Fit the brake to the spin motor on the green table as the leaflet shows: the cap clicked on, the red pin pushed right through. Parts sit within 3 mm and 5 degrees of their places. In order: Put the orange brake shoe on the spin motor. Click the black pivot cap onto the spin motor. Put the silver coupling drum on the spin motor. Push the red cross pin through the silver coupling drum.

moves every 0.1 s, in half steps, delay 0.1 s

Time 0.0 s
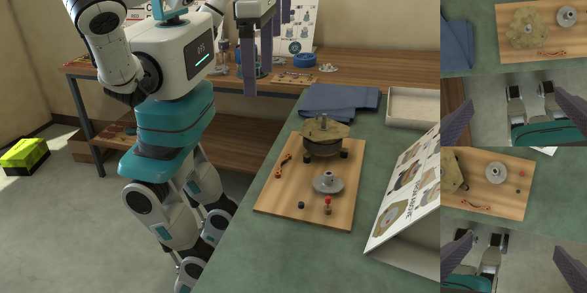C531 R517571432500600500465500406128e449520403 L540564510500600500465500406128e525514581

hold
B500500495
B500500482
R499500498 B500500465
B500500450
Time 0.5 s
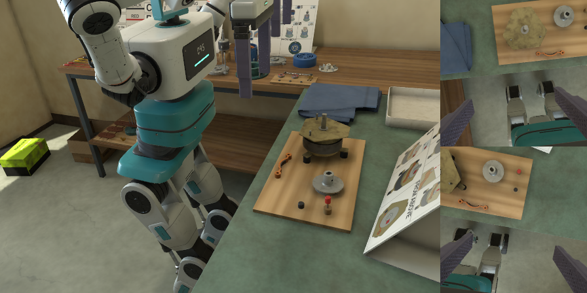C531 R514571429500600500462500408128e446520403 L540564507500600500462500407128e527514580

L499500496 B500500440
R499500499 B500500435
B500500436
B500500442
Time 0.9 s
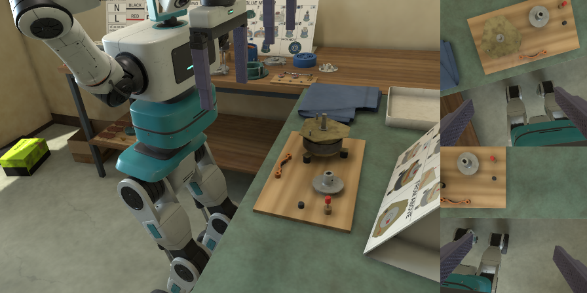C531 R496571418500600500445500416128e426520405 L536564489500600500446500416128e536514565

B500500453
B500500468
R502500501 L501500503 B500500485
R503500502 L502500504
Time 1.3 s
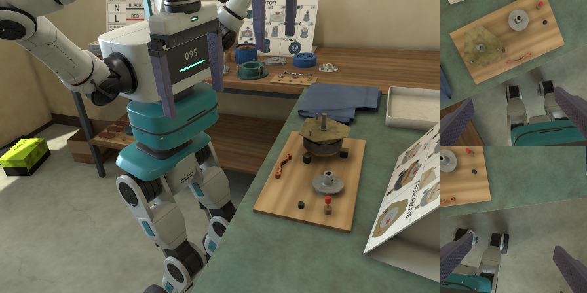C531 R483571413500600500435500424128e410520409 L532564478500600500435500424128e542514551

hold
hold
hold
R478500499 L499514497
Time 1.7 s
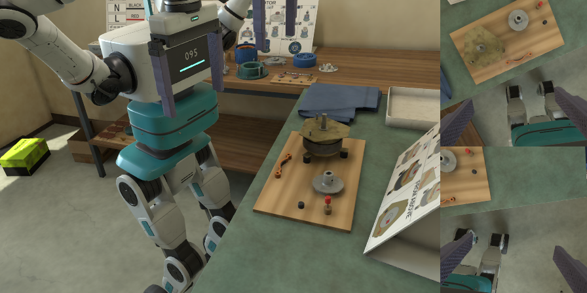C531 R483571413500600500435500424128e410520409 L532564478500600500435500424128e543514551

R459500499 L501532494500498500500
R453500501 L504558489500496500500
R459500499 L505582484500494500500e518516492
R478500499 L506600482500492500500e519518488
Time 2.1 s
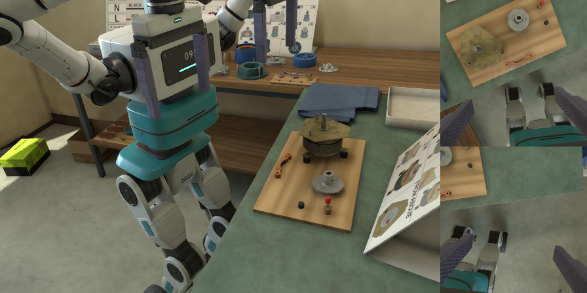C531 R475571413501600500435500424128e403522409 L532574477500600500437500422128e545516550

L507608481500492500500e520520482
L507610481500490500500e521522475
L507610481500488500500e522524471
L507610481498490499500e519526467
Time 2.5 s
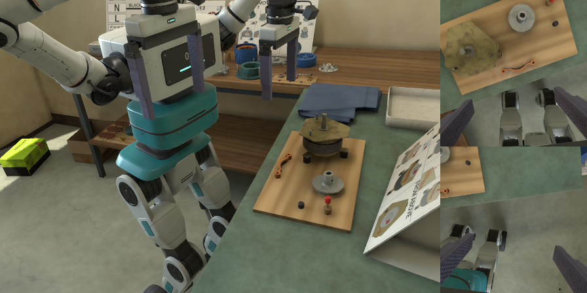C531 R473571413500600500435500424128e400523408 L534598472500600501443501418128e549520546

L507610481498490499500e517528463
L506610482497490501500e516532461
L505610484499490502500e514534457
L504604486500492500500
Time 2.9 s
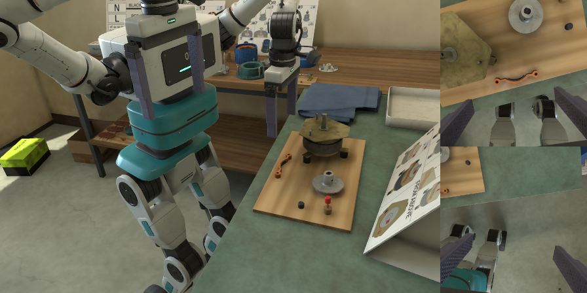C531 R473571413500600500435500424128e401523408 L535622468500600500449500414128e553526537

L503594488498494499500
L502570492498496499500
L502544497
L501528498498498499500e513522494
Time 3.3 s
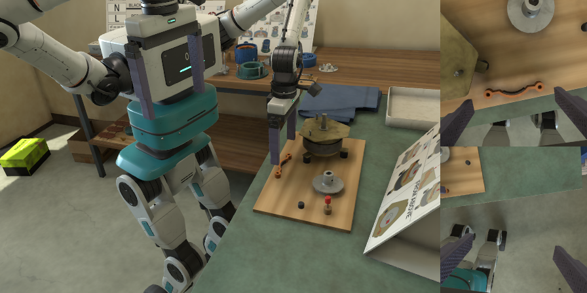C531 R473571413500600500435500424128e401523408 L536641466500600501453500412128e556534528

L500520500e514524499
L500512500
hold
hold
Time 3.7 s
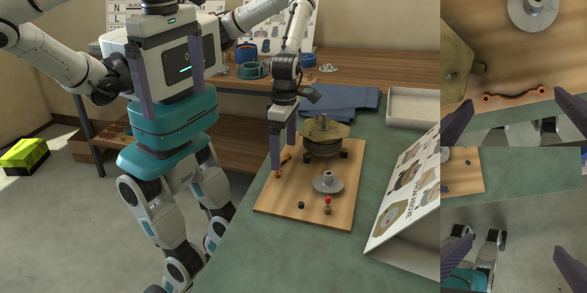C531 R473571413500600500435500424128e401523408 L536644466500600500454500411128e558538527

hold
L502520501
L500542500
L500544500e513532486
L500532500e516534496
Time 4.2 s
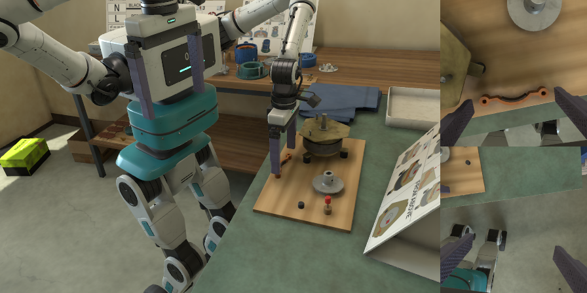C531 R473571413500600500435500424128e401523408 L536649466500600500454500411128e558541525

L500516500e512522500
hold
L500500500
hold
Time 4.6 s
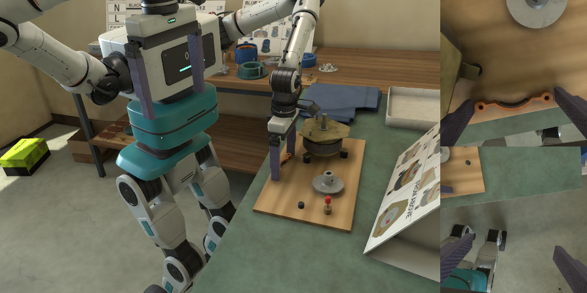C531 R473571413500600500435500424128e401522408 L535653466500600500454500411128e561545525

L500500500500502500460
L500500500500502500460
L500500500500500500460
L500500500500500500460
L500500500500500500490
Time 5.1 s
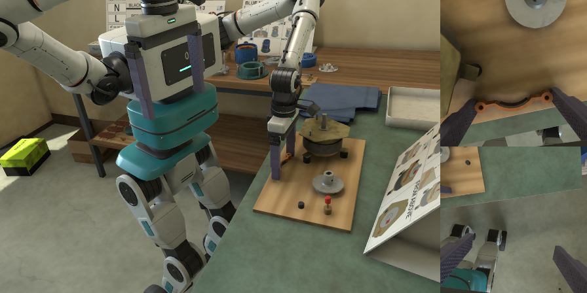C531 R473571413500600500435500424128e401522408 L535653466500600500453500412118e561545525

L500500500500500500490
L500500500500500500490
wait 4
L500484500
L500468500
L500452500
L502440501500498500500
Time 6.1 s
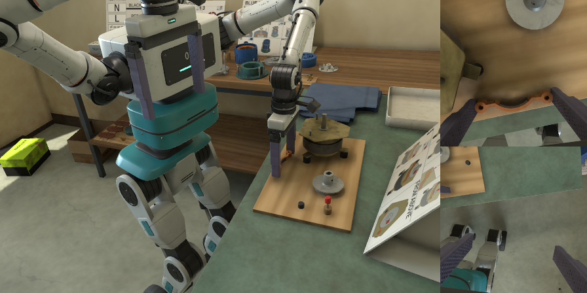C531 R473571413500600500435500424128e401522408 L536650466500600500453500412118e561544526

L503416502e491462532
L506394506502498501500e487454539
L511384509502496501500e488456544
L521386515e489462547
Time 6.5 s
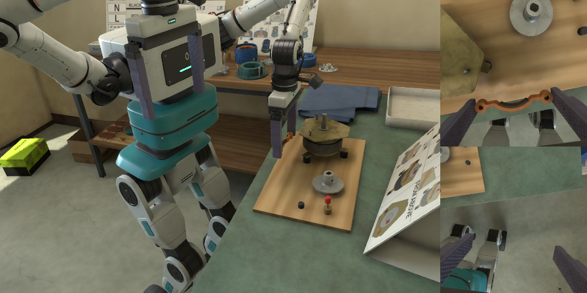C531 R473572413500600500435500424128e401523408 L536632467500600500454500411118e559536533

L536394526500496500500e493470556
L549410535e500482560
L569454549502496501500e510502562
L581506556
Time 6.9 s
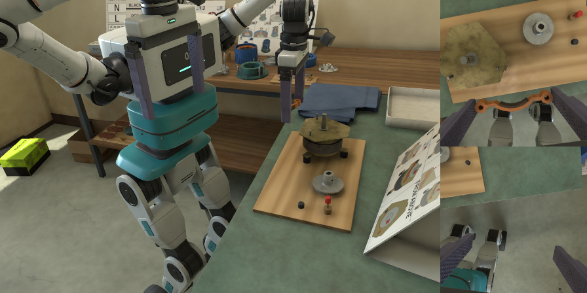C531 R473571413500600500435500424128e401523408 L544608472500600499457499410118e557529546

L573550550501498498500
L555572537501498498500
L531564523501498498500
L513546510
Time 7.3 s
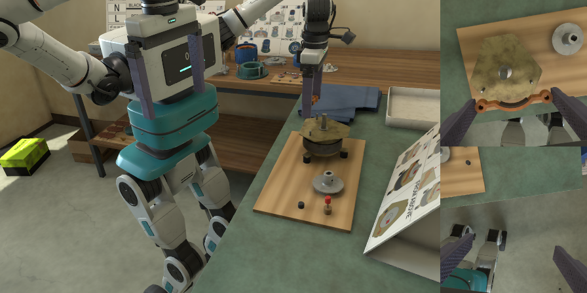C531 R474571413500600500435500424128e401523408 L559616483499600500458500409118e563536557

L503530502e502504497
L500520500
hold
L500504500
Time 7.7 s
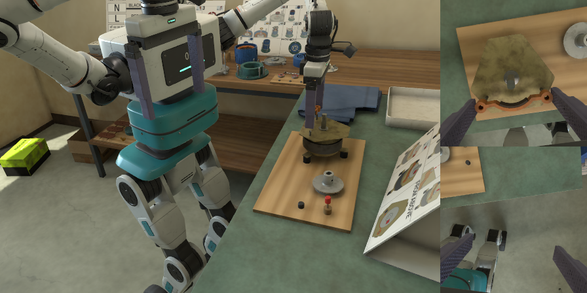C531 R473571413500600500435500424128e401523408 L561624484500600500459500409118e564539557

hold
L500500500
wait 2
L500502500
L500506500
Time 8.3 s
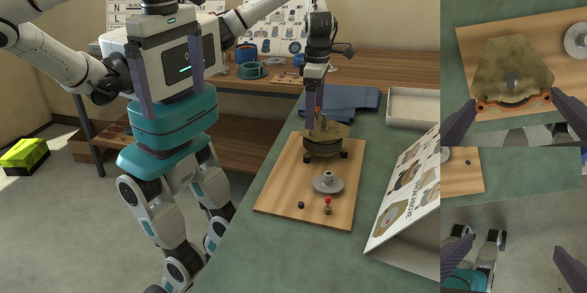C531 R473571413500600500435500424128e401523408 L561624484500600500459500409118e564539557

L500510500
L500510500
L500510500
L500510500
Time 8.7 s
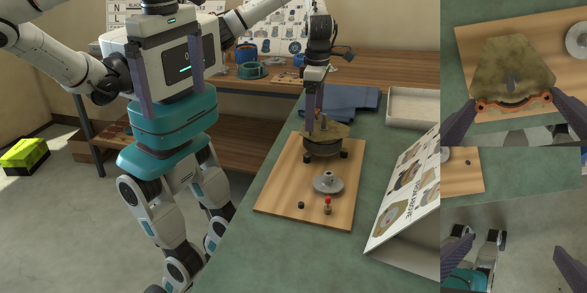C531 R473571413500600500435500424128e401523408 L561626484500600500459500409118e564540557

L500510500
L500510500
L500510500
L500510500
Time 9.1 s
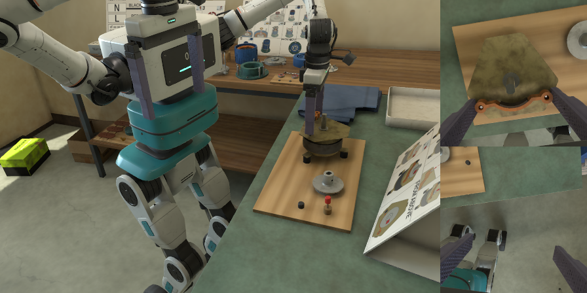C531 R473571413500600500435500424128e401523408 L561629484500600500459500409118e565541556

L498510499
L498510499
L500510500
hold
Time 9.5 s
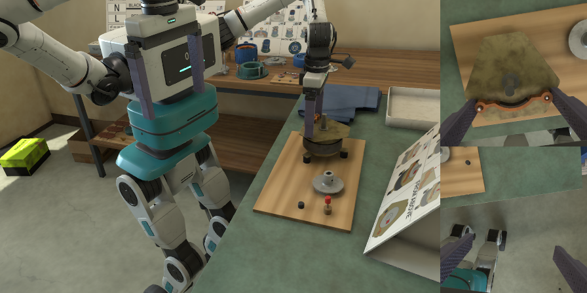C531 R473571413500600500435500424128e401523408 L560631484500600500459500409118e565542556

hold
L500500500
hold
hold
hold
L500500500500500500510
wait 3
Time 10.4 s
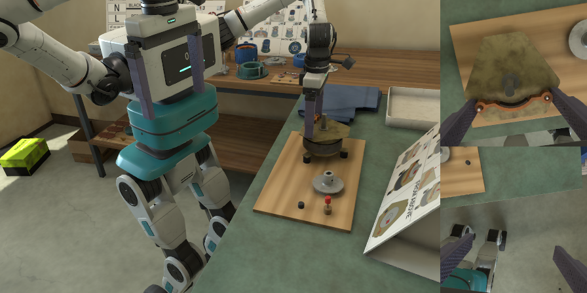C531 R473571413500600500435500424128e401523408 L560631484500600500459500409121e565542556

hold
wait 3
L500482500
L500464500500498500500
L498454492500496500500
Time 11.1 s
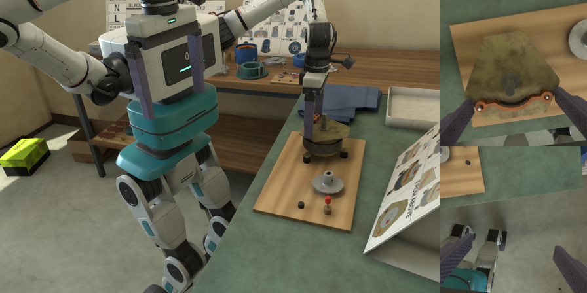C531 R473571413500600500435500424128e401523408 L560630484500600500459500409128e565541556

L491452476500494500500
L481460438500488500500e483474442
L470472404500484500500e478476404
L462494387500482500500e476492386
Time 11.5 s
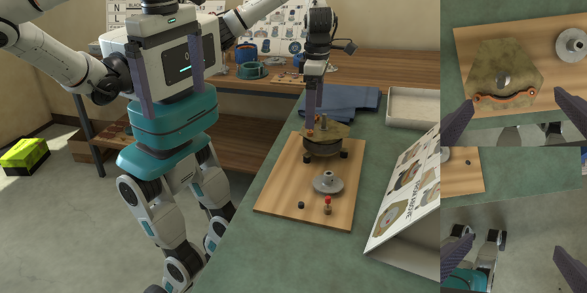C531 R473571413500600500435500424128e401523408 L558620477500600500464500407128e563537551

L461514385500480500500e472506384
L463528388500478500500e467518386
L463538388498478499500e461528392
L464546391498478499500e456540396
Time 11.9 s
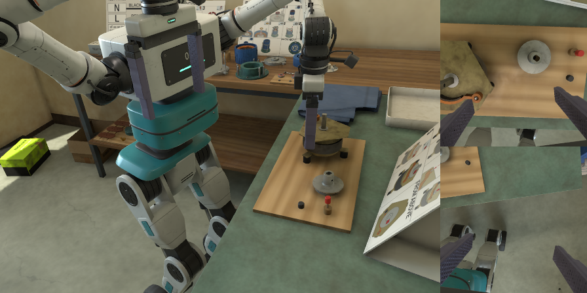C531 R473571413500600500435500424128e401523408 L550621453500600501479501402128e556537525

L466554395497478501500e453550401
L470562404497480501500
L476566419497484498500
L486558445497490498500
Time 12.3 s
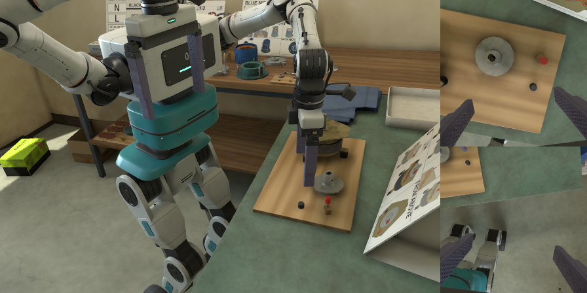C531 R473571413500600500435500424128e401523408 L542633430499600501495501400128e546549502

L495544474
L501532491498498499500
L501524498
hold
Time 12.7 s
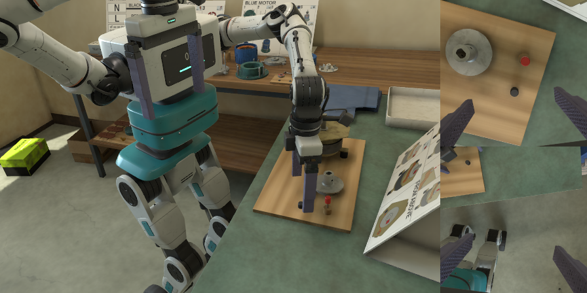C531 R473571413500600500435500424128e401523408 L540643422499600501500501400128e541557495

L503504499
hold
hold
L498522499500500500460
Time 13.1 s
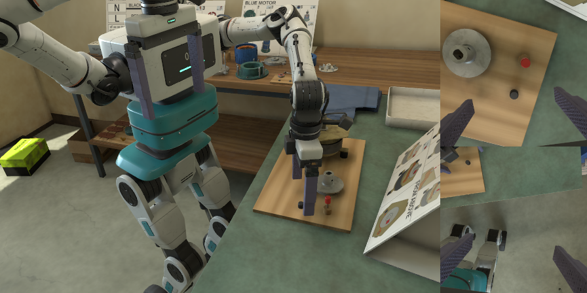C531 R473571413500600500435500424128e401523408 L540644422500600500500500400128e542558495

L498544499498500499460
L498546499498500499460
L500532500
L498516499
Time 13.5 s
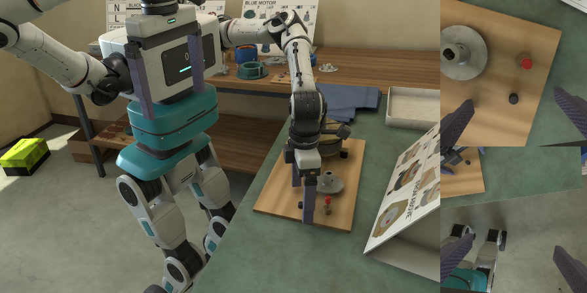C531 R473571413500600500435500424128e401523408 L540651422500600500500500400128e542562494

L498506499500502500460
L500500500500502500460
L500500500500500500460
L502500501500500500460
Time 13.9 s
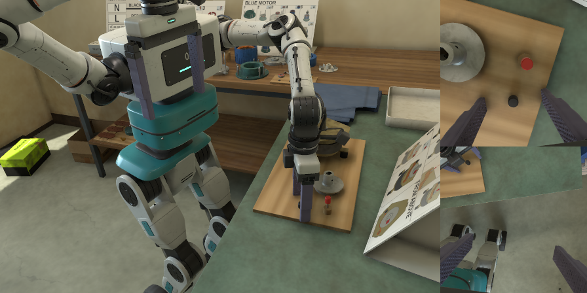C531 R473571413500600500435500424128e401523408 L540654422500600500499500400079e542563494

L500500500
hold
hold
hold
L500500500500500500461
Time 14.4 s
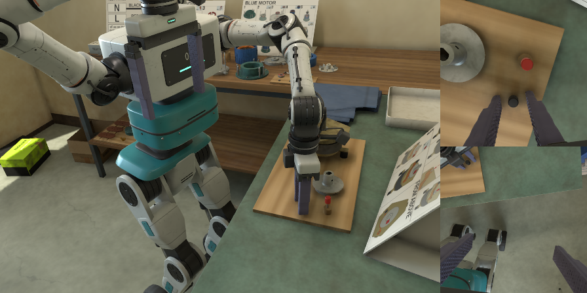C531 R473571413500600500435500424128e401523408 L540654422500600500499500400039e542563494

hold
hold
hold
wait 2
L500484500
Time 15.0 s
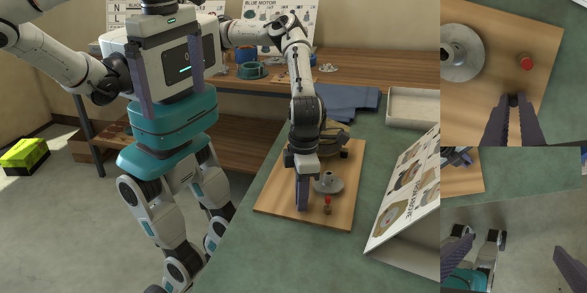C531 R473571413500600500435500424128e401523408 L540654422500600500499500400015e542563494

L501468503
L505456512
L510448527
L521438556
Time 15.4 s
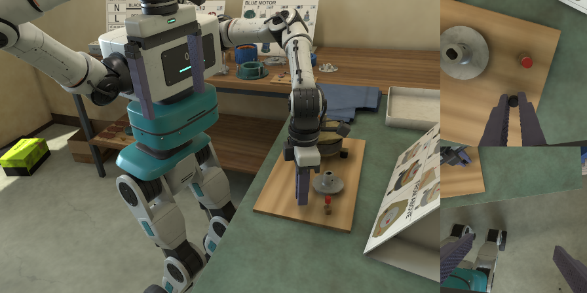C531 R473571413500600500435500424128e401523408 L540648423500600499499499400015e543560496

L529430582
L533432598
L535438604503498502500
L535444606e537452600
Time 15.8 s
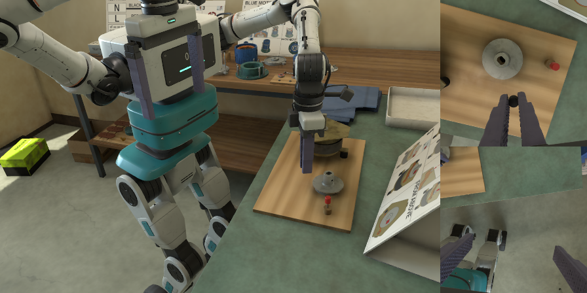C531 R473571413500600500435500424128e401523408 L546633439501600498499498400015e553547512

L537448607e529458605
L538454610e526470610
L540460614e521480614
L541468616e516490616
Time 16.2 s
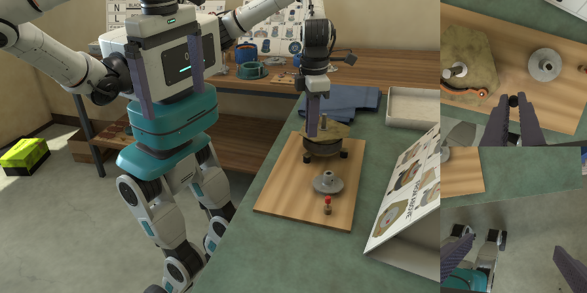C531 R473571413500600500435500424128e401523408 L554622462500600499500499400015e561538536

L539478615e510502614
L538498610e507516608
L535516599e505526595
L523530567
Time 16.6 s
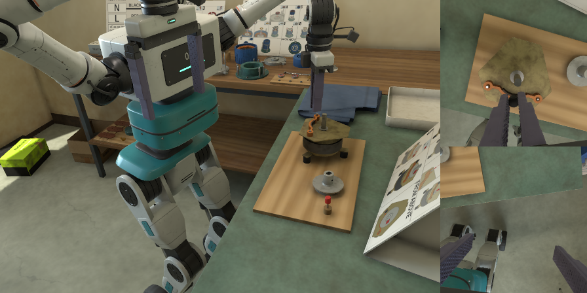C531 R473572413500600500435500424128e401523408 L562617486500600499500499400015e563538562

L511534529
L504530509e511524504
L502522501e511524502
Le506514501
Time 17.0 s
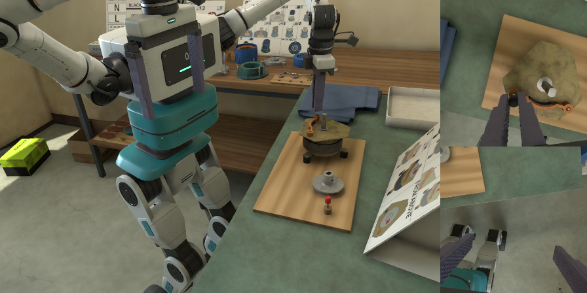C531 R473571413500600500435500424128e401523408 L565623496500600500500500400015e565544570

hold
L500500500
hold
hold
hold
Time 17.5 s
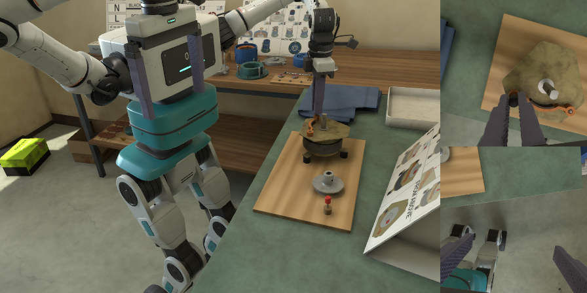C531 R473571413500600500435500424128e401523408 L565625496500600500500500400015e566545570

L501502498
L501506498
L501508498
L500510500
L500510500
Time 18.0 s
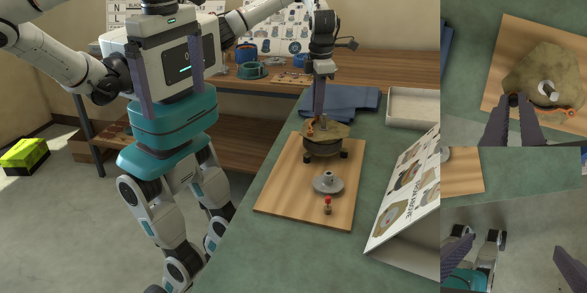C531 R473571413500600500435500424128e401523408 L566626495500600500500500400015e566546569

L500510500
L500510500
L500508500
L500512500
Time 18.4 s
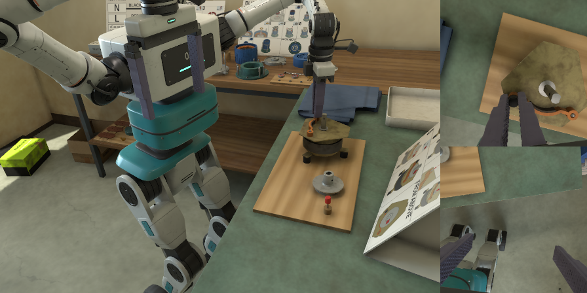C531 R473571413500600500435500424128e401523408 L566628495500600500500500400015e566546569

L500516500
L500518500
hold
hold
L500514500
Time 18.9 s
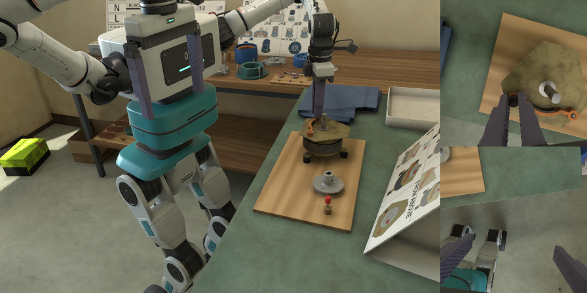C531 R473571413500600500435500424128e401523408 L566628495501600500500500400015e566547569

L500508500
L500504500
L500498500
L500496500
hold
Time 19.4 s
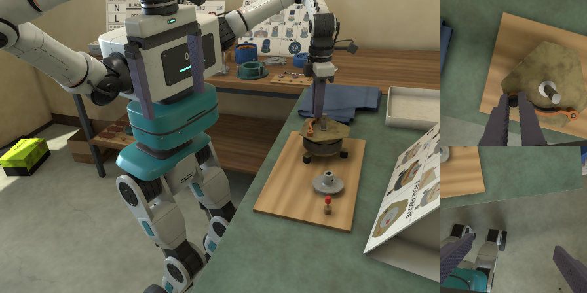C531 R473572413500600500435500424128e401523408 L566628495500600500500500400015e566547569

hold
L500500500
hold
hold
hold
L500500500500500500525
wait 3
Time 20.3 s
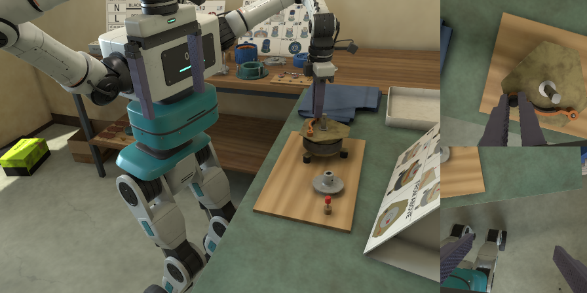C531 R473571413500600500435500424128e401523408 L566628495500600500500500400015e566547569

hold
hold
hold
hold
L500486500500500500512
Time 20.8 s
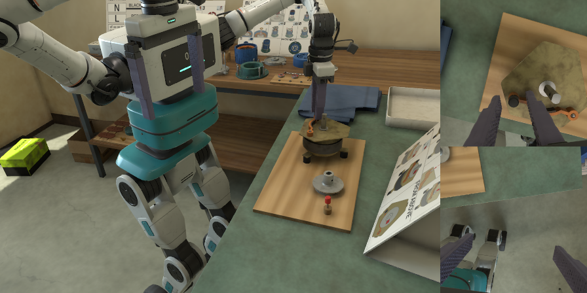C531 R473571413500600500435500424128e401523408 L566628495500600500500500400040e566547569

L500472500
L500458496500496500500
L498448487500492500500
L496440456500486500500
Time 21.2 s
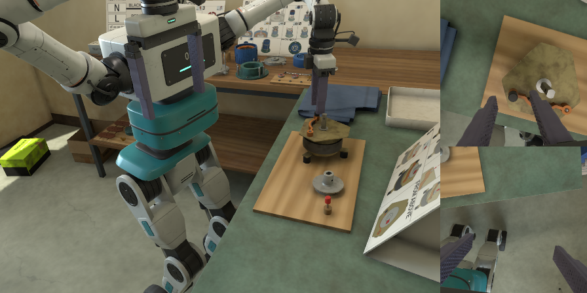C531 R473571413500600500435500424128e401523408 L566621495500600500502500400052e565545570

L492442422500480500500
L490470397502474501500e488466398
L489502387500472500500e488480386
L492524387498472499500e487498388
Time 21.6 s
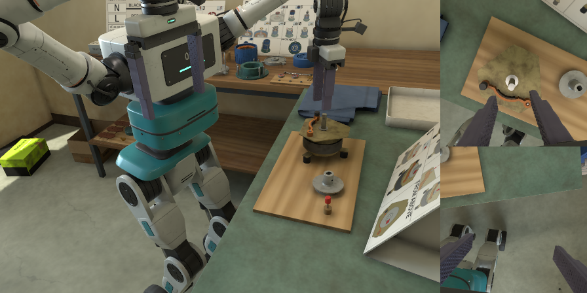C531 R473572413500600500435500424128e401523408 L564612477500600501519501402052e564538555

L493538389498472499500e486514390
L492552394498472499500e481526394
L492560398497472501500e480536400
L494568411498476499500e479544413
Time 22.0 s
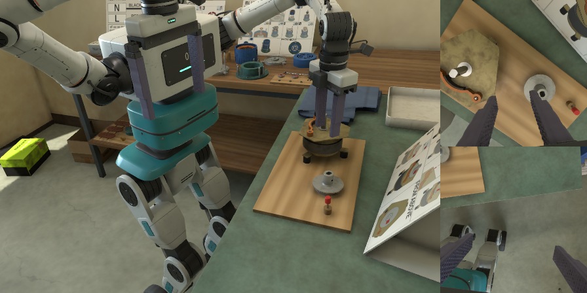C531 R473572413500600500435500424128e401523408 L562621453500600501539501408052e560540529

L495570425498480499500e479546425
L498560452497486498500
L500544479497492498500
L503532495
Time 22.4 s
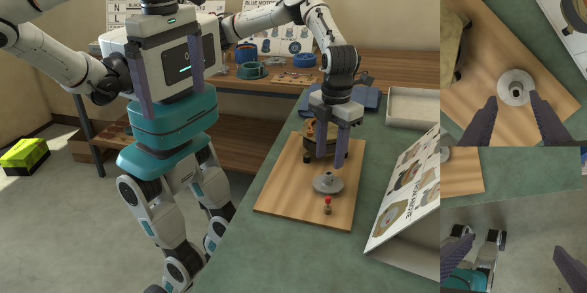C531 R473571412500600500435500424128e401523408 L561634439500600501551501414052e555550513

L501524498
hold
L502504501
L502500501
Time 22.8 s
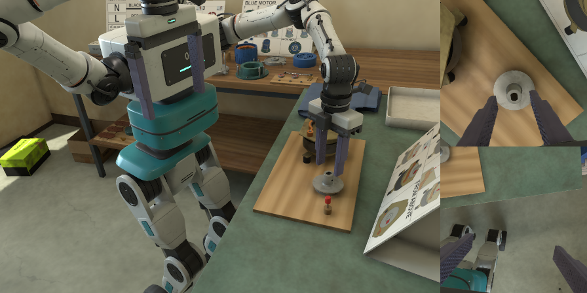C531 R473571413500600500435500424128e401523408 L561638439500600500551500414052e556552512

hold
L500504500
L501522498
L501540498
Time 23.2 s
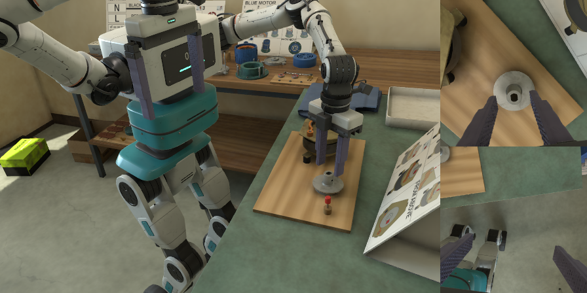C531 R473571413500600500435500424128e401523408 L561639439500600500551500414052e556553512

L501542498
L501532498
L500518500
hold
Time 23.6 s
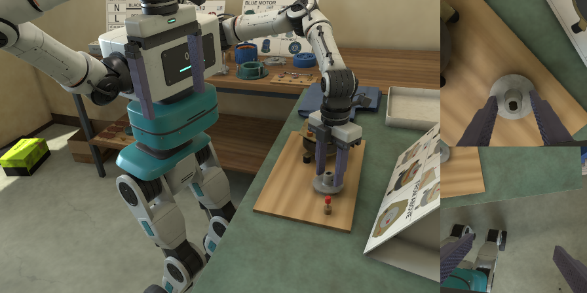C531 R473571413500600500435500424128e401523408 L561647439500600500551500414052e557557511

hold
hold
L500500500502500501460
L500500500502500501460
L498500499500500500460
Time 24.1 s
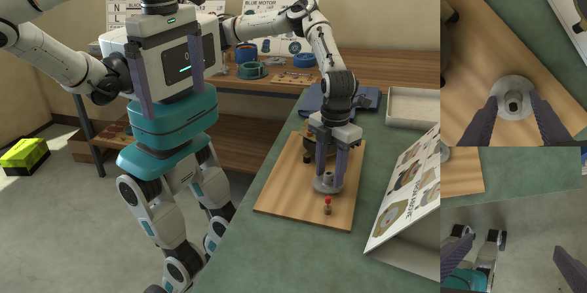C531 R473571413500600500435500424128e401523408 L561647439500600500551501414052e557558511

hold
L500500500500500500469
hold
hold
hold
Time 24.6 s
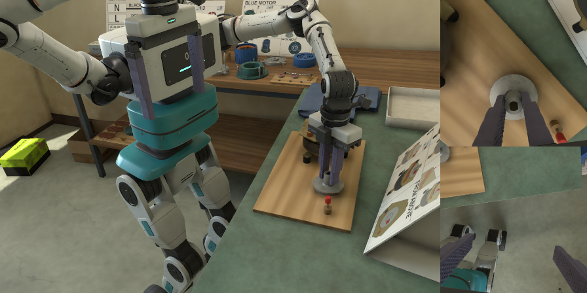C531 R473571413500600500435500424128e401523408 L561647439500600500551500414025e557558510

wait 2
L500484500
L499468502500502500500e495478504
L500452507500508500500
L503442518500518500500
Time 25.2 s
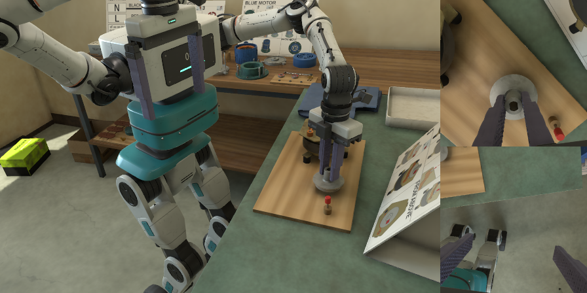C531 R473572413500600500435500424128e401523408 L561643439500600500550500413025e556556511

L507426539500534500500
L509414561500548500500
L511410576500556500500e520448581
L513416584502560501500
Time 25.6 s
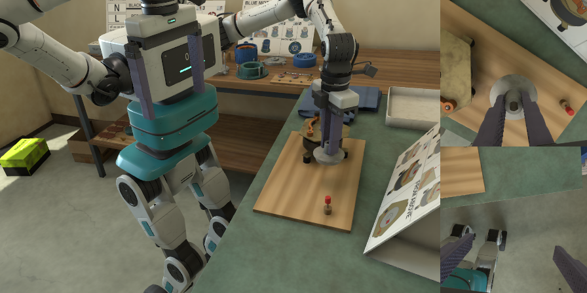C531 R473571413500600500435500424128e401523408 L563626449500600499523499403025e559547521

L514424591502562501500
L515432594502562501500
L515446597502556501500
L513464593502546501500e507494587
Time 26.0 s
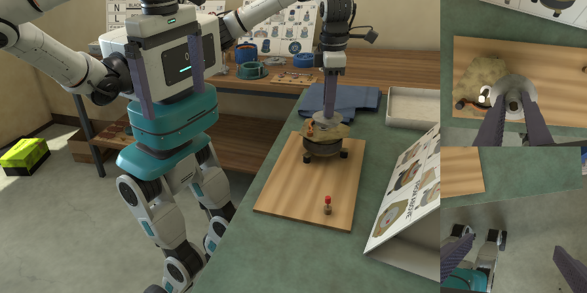C531 R473571413500600500435500424128e401523408 L566610469500600499478499403025e563540542

L508492565502530501500
L506516534503516499500
L503524511503508499500
L501520503
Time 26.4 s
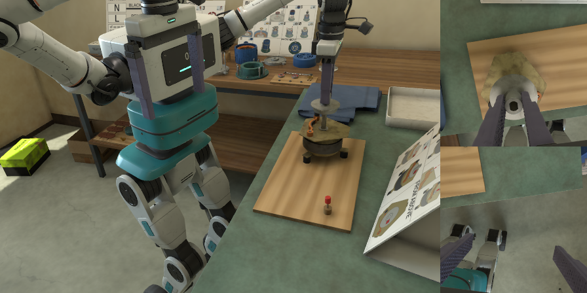C531 R473571413500600500435500424128e401523408 L567610481500600500458500409025e565541556

hold
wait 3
L500500500
L500502500
L500506500499498502500
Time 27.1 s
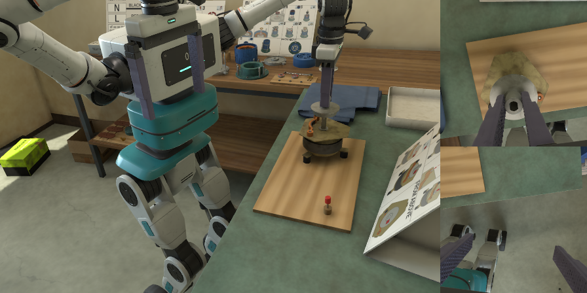C531 R473571413500600500435500424128e401523408 L567612481500600500458500409025e565542556

L498508499
L498510499500500500500
L500510500
L500510500
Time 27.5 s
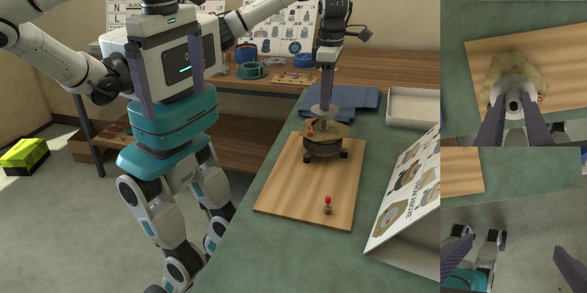C531 R473571413500600500435500424128e401523408 L567613481499600500459500409025e566543556

L500510500
L500510500
L500510500
L500510500
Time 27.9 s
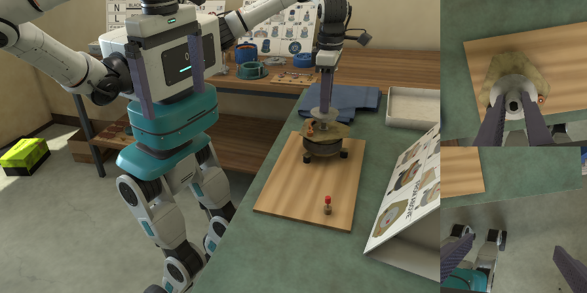C531 R473571413500600500435500424128e401523408 L567616481500600500458500409025e566544556

L500510500
L500510500
L500508500
L500508500
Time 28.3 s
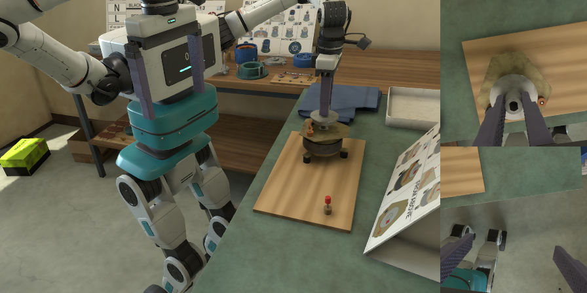C531 R473571413500600500435500424128e401523408 L567618481500600500459500409025e567545556

L500510500
L500510500
L500510500
L500510500
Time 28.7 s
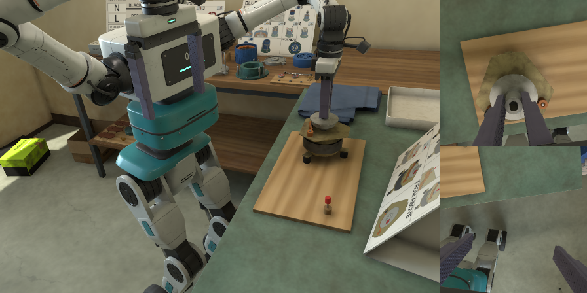C531 R473571413500600500435500424128e401523408 L567621481500600500458500409025e567546556

L500510500
L500508500
L500508500
L500510500
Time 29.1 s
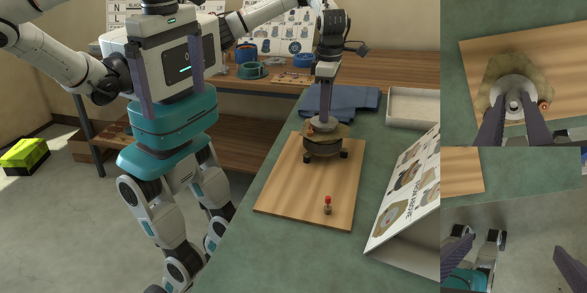C531 R473571413500600500435500424128e401523408 L567623481500600500459500409025e568547556

L500510500
hold
L500504500
hold
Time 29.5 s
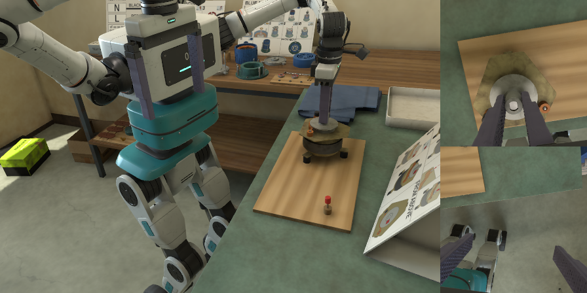C531 R473571413500600500435500424128e401523408 L567624481500600500459500409025e568547555

hold
L500500500
hold
hold
hold
L500500500500500500527
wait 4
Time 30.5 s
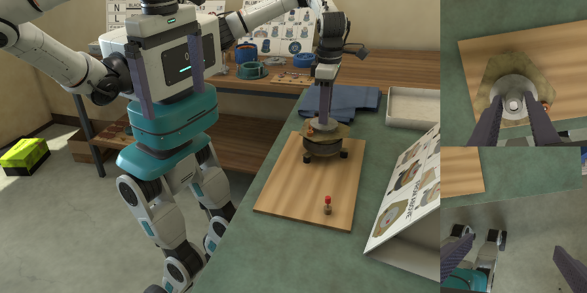C531 R473571413500600500435500424128e401523408 L567624481500600500459500409046e568547555

hold
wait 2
L500480500500500500492
L499460497
L496454486503490506500
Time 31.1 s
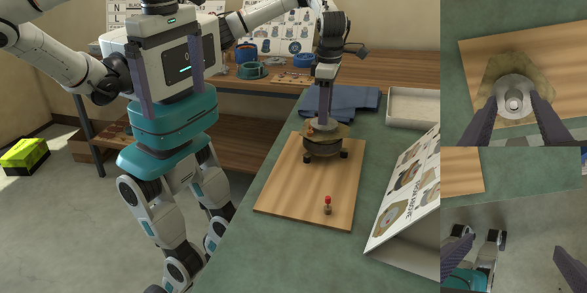C531 R473571413500600500435500424128e401523408 L567623481500600500459500409052e568547556

L494460471505480515500
L490478441507466523500
L487494419507454532500
L486508413507450536500e492526410
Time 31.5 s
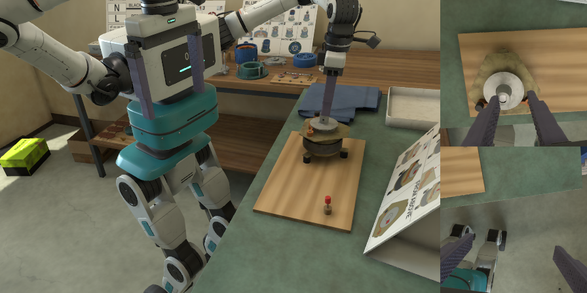C531 R473571413500600500435500424128e401523408 L566615474489599502473499404044e567545547

L487514416502450536500
L486518420498450536500
L488520421493448535500
L489522420492448534500
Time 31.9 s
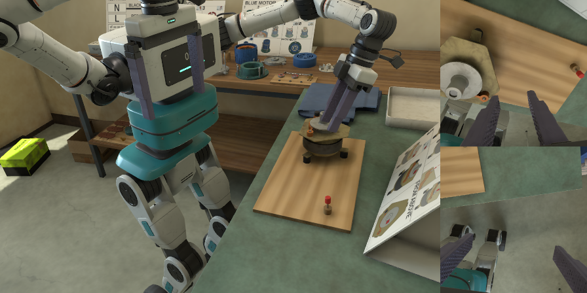C531 R473571413500600500435500424128e401523408 L563617455462592496511500401044e565553529

L489524420487448534500
L490530418484448532500e515562506
L493532417480448530500e518576520
L493540417478450529500e515574525
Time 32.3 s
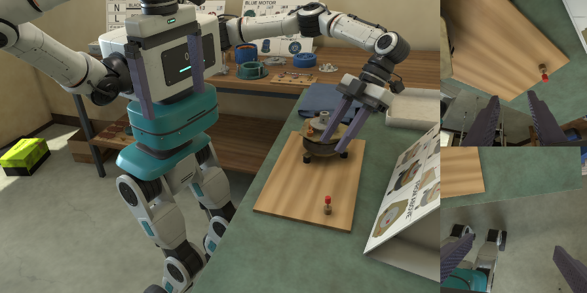C531 R473571413500600500435500424128e401523408 L560622437445579471548501412044e567566526

L492544422477454524500e511570529
L492538442482466515500e506560525
L493530468488480509500
L494524483494490503500
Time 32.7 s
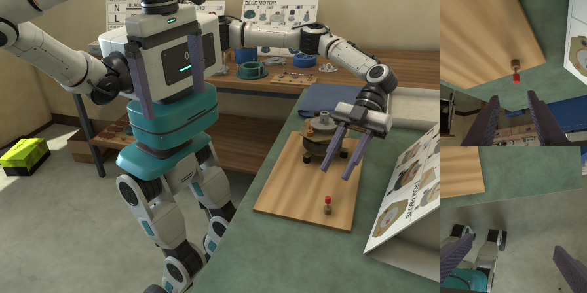C531 R473571413500600500435500424128e400522408 L558631422447563443573501432044e569581530

L493518489497496501500
L494510494
hold
hold
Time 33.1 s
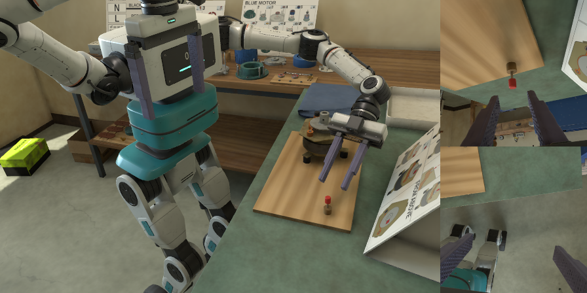C531 R473571413500600500435500424128e401523408 L557635419448560439576501436044e569584531

L492520491
L484540479
L483542478
L488530484
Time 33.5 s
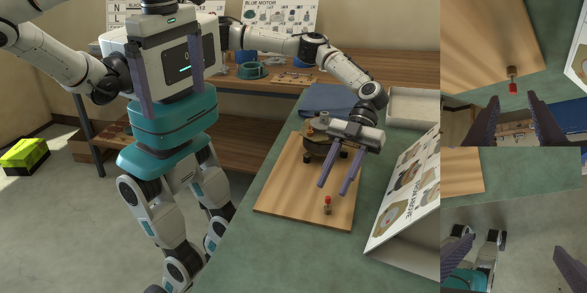C531 R473571413500600500435500424128e401523408 L555640417448560439576500435044e567587528

L495514493499500497500
hold
L500500500500500500500
hold
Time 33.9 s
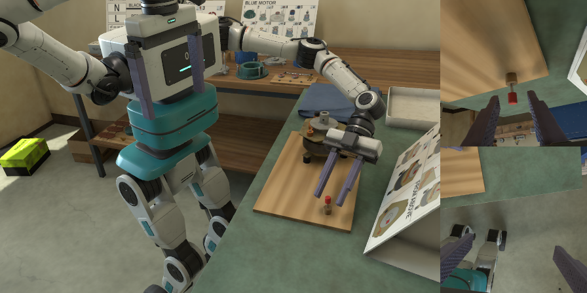C531 R473571413500600500435500424128e401523408 L554643414449560439576499435044e566589526

hold
L500500500500500500460
L500500500500500500460
L500500500500500500460
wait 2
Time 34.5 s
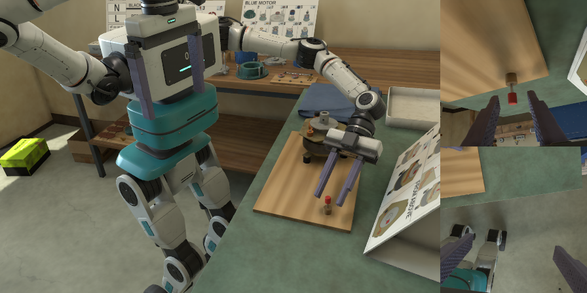C531 R473571413500600500435500424128e401523408 L554644414448560439576500435028e566589526

L500500500500500500472
hold
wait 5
L500478500
L499454502501500498500
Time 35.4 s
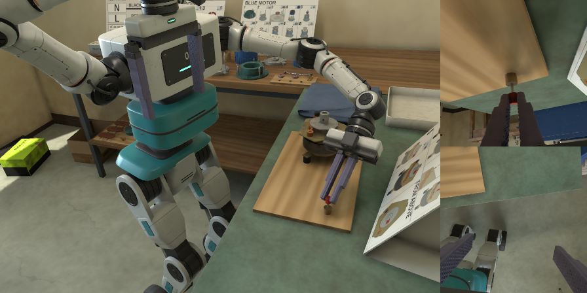C531 R473571413500600500435500424128e401523408 L554644414448560439576500435013e566589526

L501448510513498489500
L501454522526494478500e508412498
L503458539540492468500e498382496
L503464558550490462500e483374485
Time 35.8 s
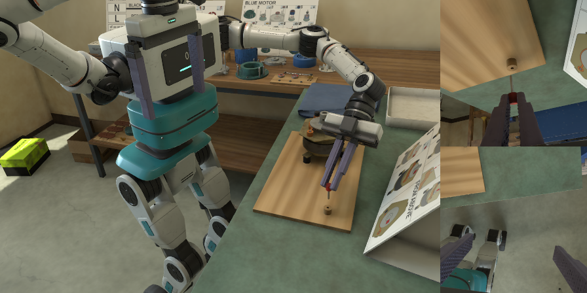C531 R474571413500600500435500424128e401522408 L554634417455570444578500437013e568577527

L505472568555488461500e466382471
L506478573558486460500e453400457
L507484576560486461500e444424444
L507486576561488464500e438444436
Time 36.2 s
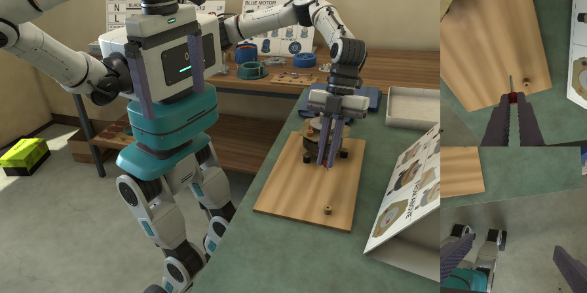C531 R473571413500600500435500424128e401523408 L555627431483595474583500444012e562552522

L508488578562488465500
L507490583562488465500
L509494588563488467500
L513496589561488471500
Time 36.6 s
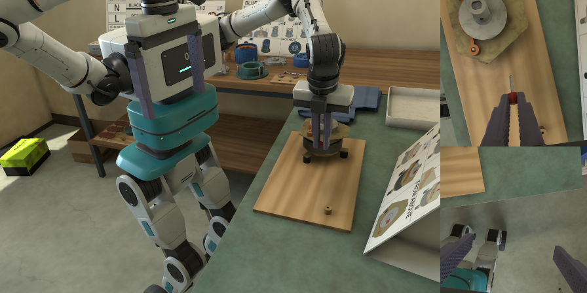C531 R473571413500600500435500424128e401523408 L557624448511598519588499453012e549543509

L512502572549490480500
L510506550533494487500e478516474
L509506533516498493500
L504502521505500499500
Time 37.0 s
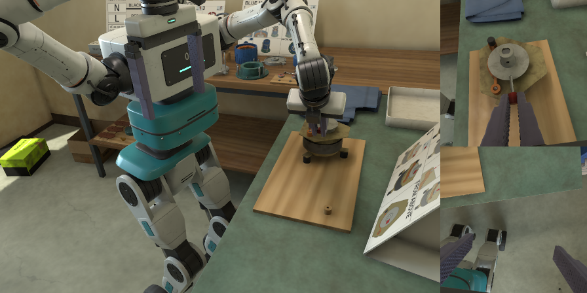C531 R473571413500600500435500424128e401523408 L560624464524582553591500459012e542547500

L503500511
hold
hold
hold
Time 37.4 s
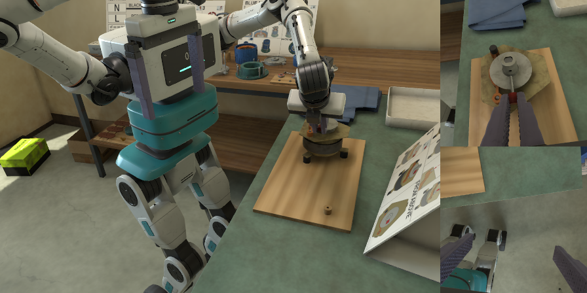C531 R473571413500600500435500424128e401523408 L561624466524580555591500459012e543546501

L500502500
L502502501
L502502504
L503500506
L505500507498498499500
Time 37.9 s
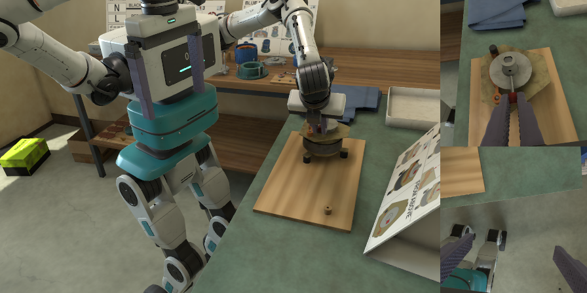C531 R473571413500600500435500424128e401523408 L561625467524580555591500459012e543546501

L506500510
L506500510
L504500509
L504500509
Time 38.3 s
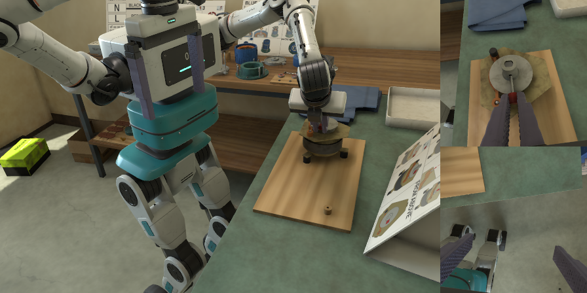C531 R473571413500600500435500424128e401523408 L562625469524580554592500460012e544545503

L505502512
L505502512
L506502510
L506502510
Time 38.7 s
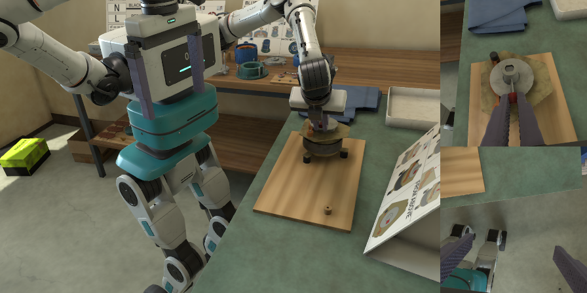C531 R473571413500600500435500424128e401523408 L563625471524580555592500460012e545544504

L506502510
L504502509
L504502509
L506502510
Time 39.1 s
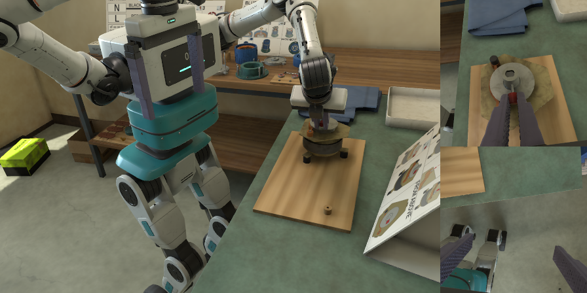C531 R473571413500600500435500424128e401523408 L564625473524580555592499460012e547543506

L506502510
L504502509
L504502509
L504502509
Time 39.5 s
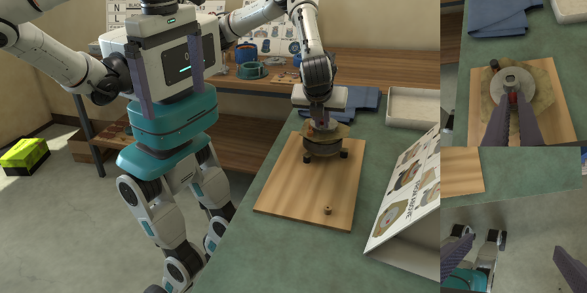C531 R473571413500600500435500424128e401523408 L565624475524580554592499460012e548542508

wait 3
L502502501500500500540
L502502501500500500540
L500502500500500500540
L500502500500500500540
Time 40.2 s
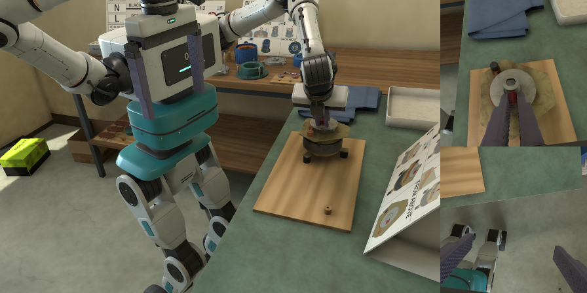C531 R473571413500600500435500424128e401523408 L565624476524580555592499460012e548542509

L500502500499502502540
hold
L500498500500500500500
hold
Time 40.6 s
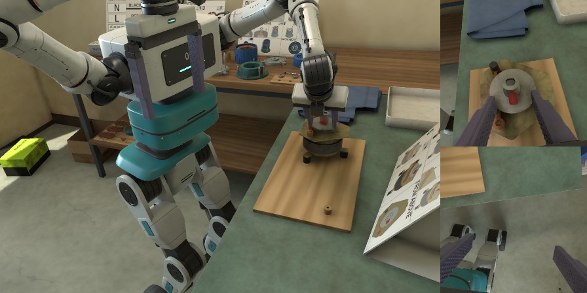C531 R473571413500600500435500424128e401523408 L565625476524581554591500460056e549542509

L499494497
L497484494
L494466487
L492444482e479478492
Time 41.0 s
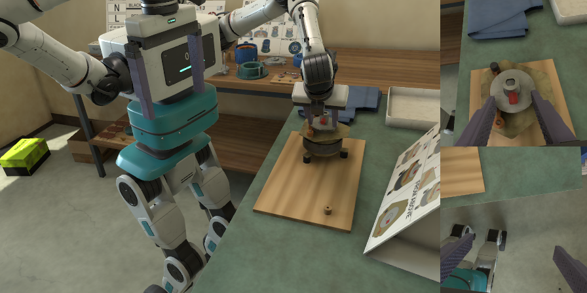C531 R473571413500600500435500424128e401523408 L565623475524580554592500460056e548542509

L490428481e474472494
L491422483e477474496
L494426487e479478497
L495432488
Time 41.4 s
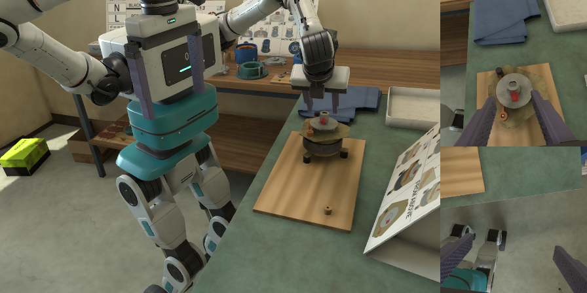C531 R473571413500600500435500424128e401523408 L563609471524581554592500460056e543536508

L496446491
L497466494
L499482497
hold
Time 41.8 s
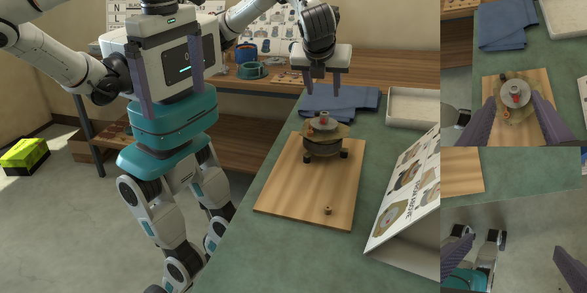C531 R473571413500600500435500424128e401523408 L562597469524581554592500460056e540533507

hold
hold
hold
hold
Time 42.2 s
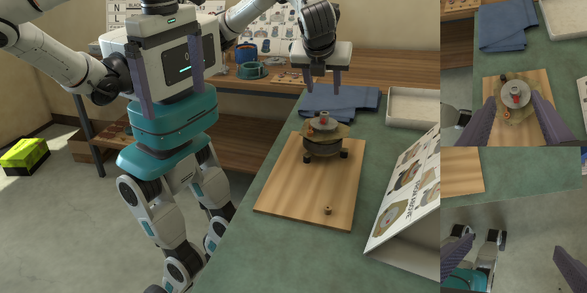C531 R473571413500600500435500424128e401523408 L562596469524580554592500460056e540533507

hold
hold
hold
hold
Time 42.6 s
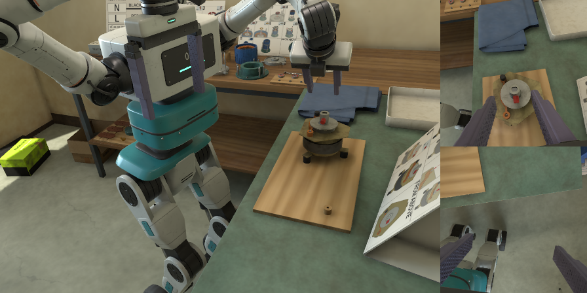C531 R473571413500600500435500424128e401523408 L562596469524580554592500460056e540533507

hold
hold
hold
hold
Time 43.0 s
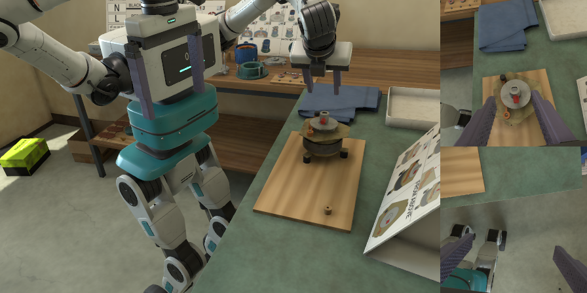C531 R473571413500600500435500424128e401523408 L562596469524580554592500460056e540533507

done
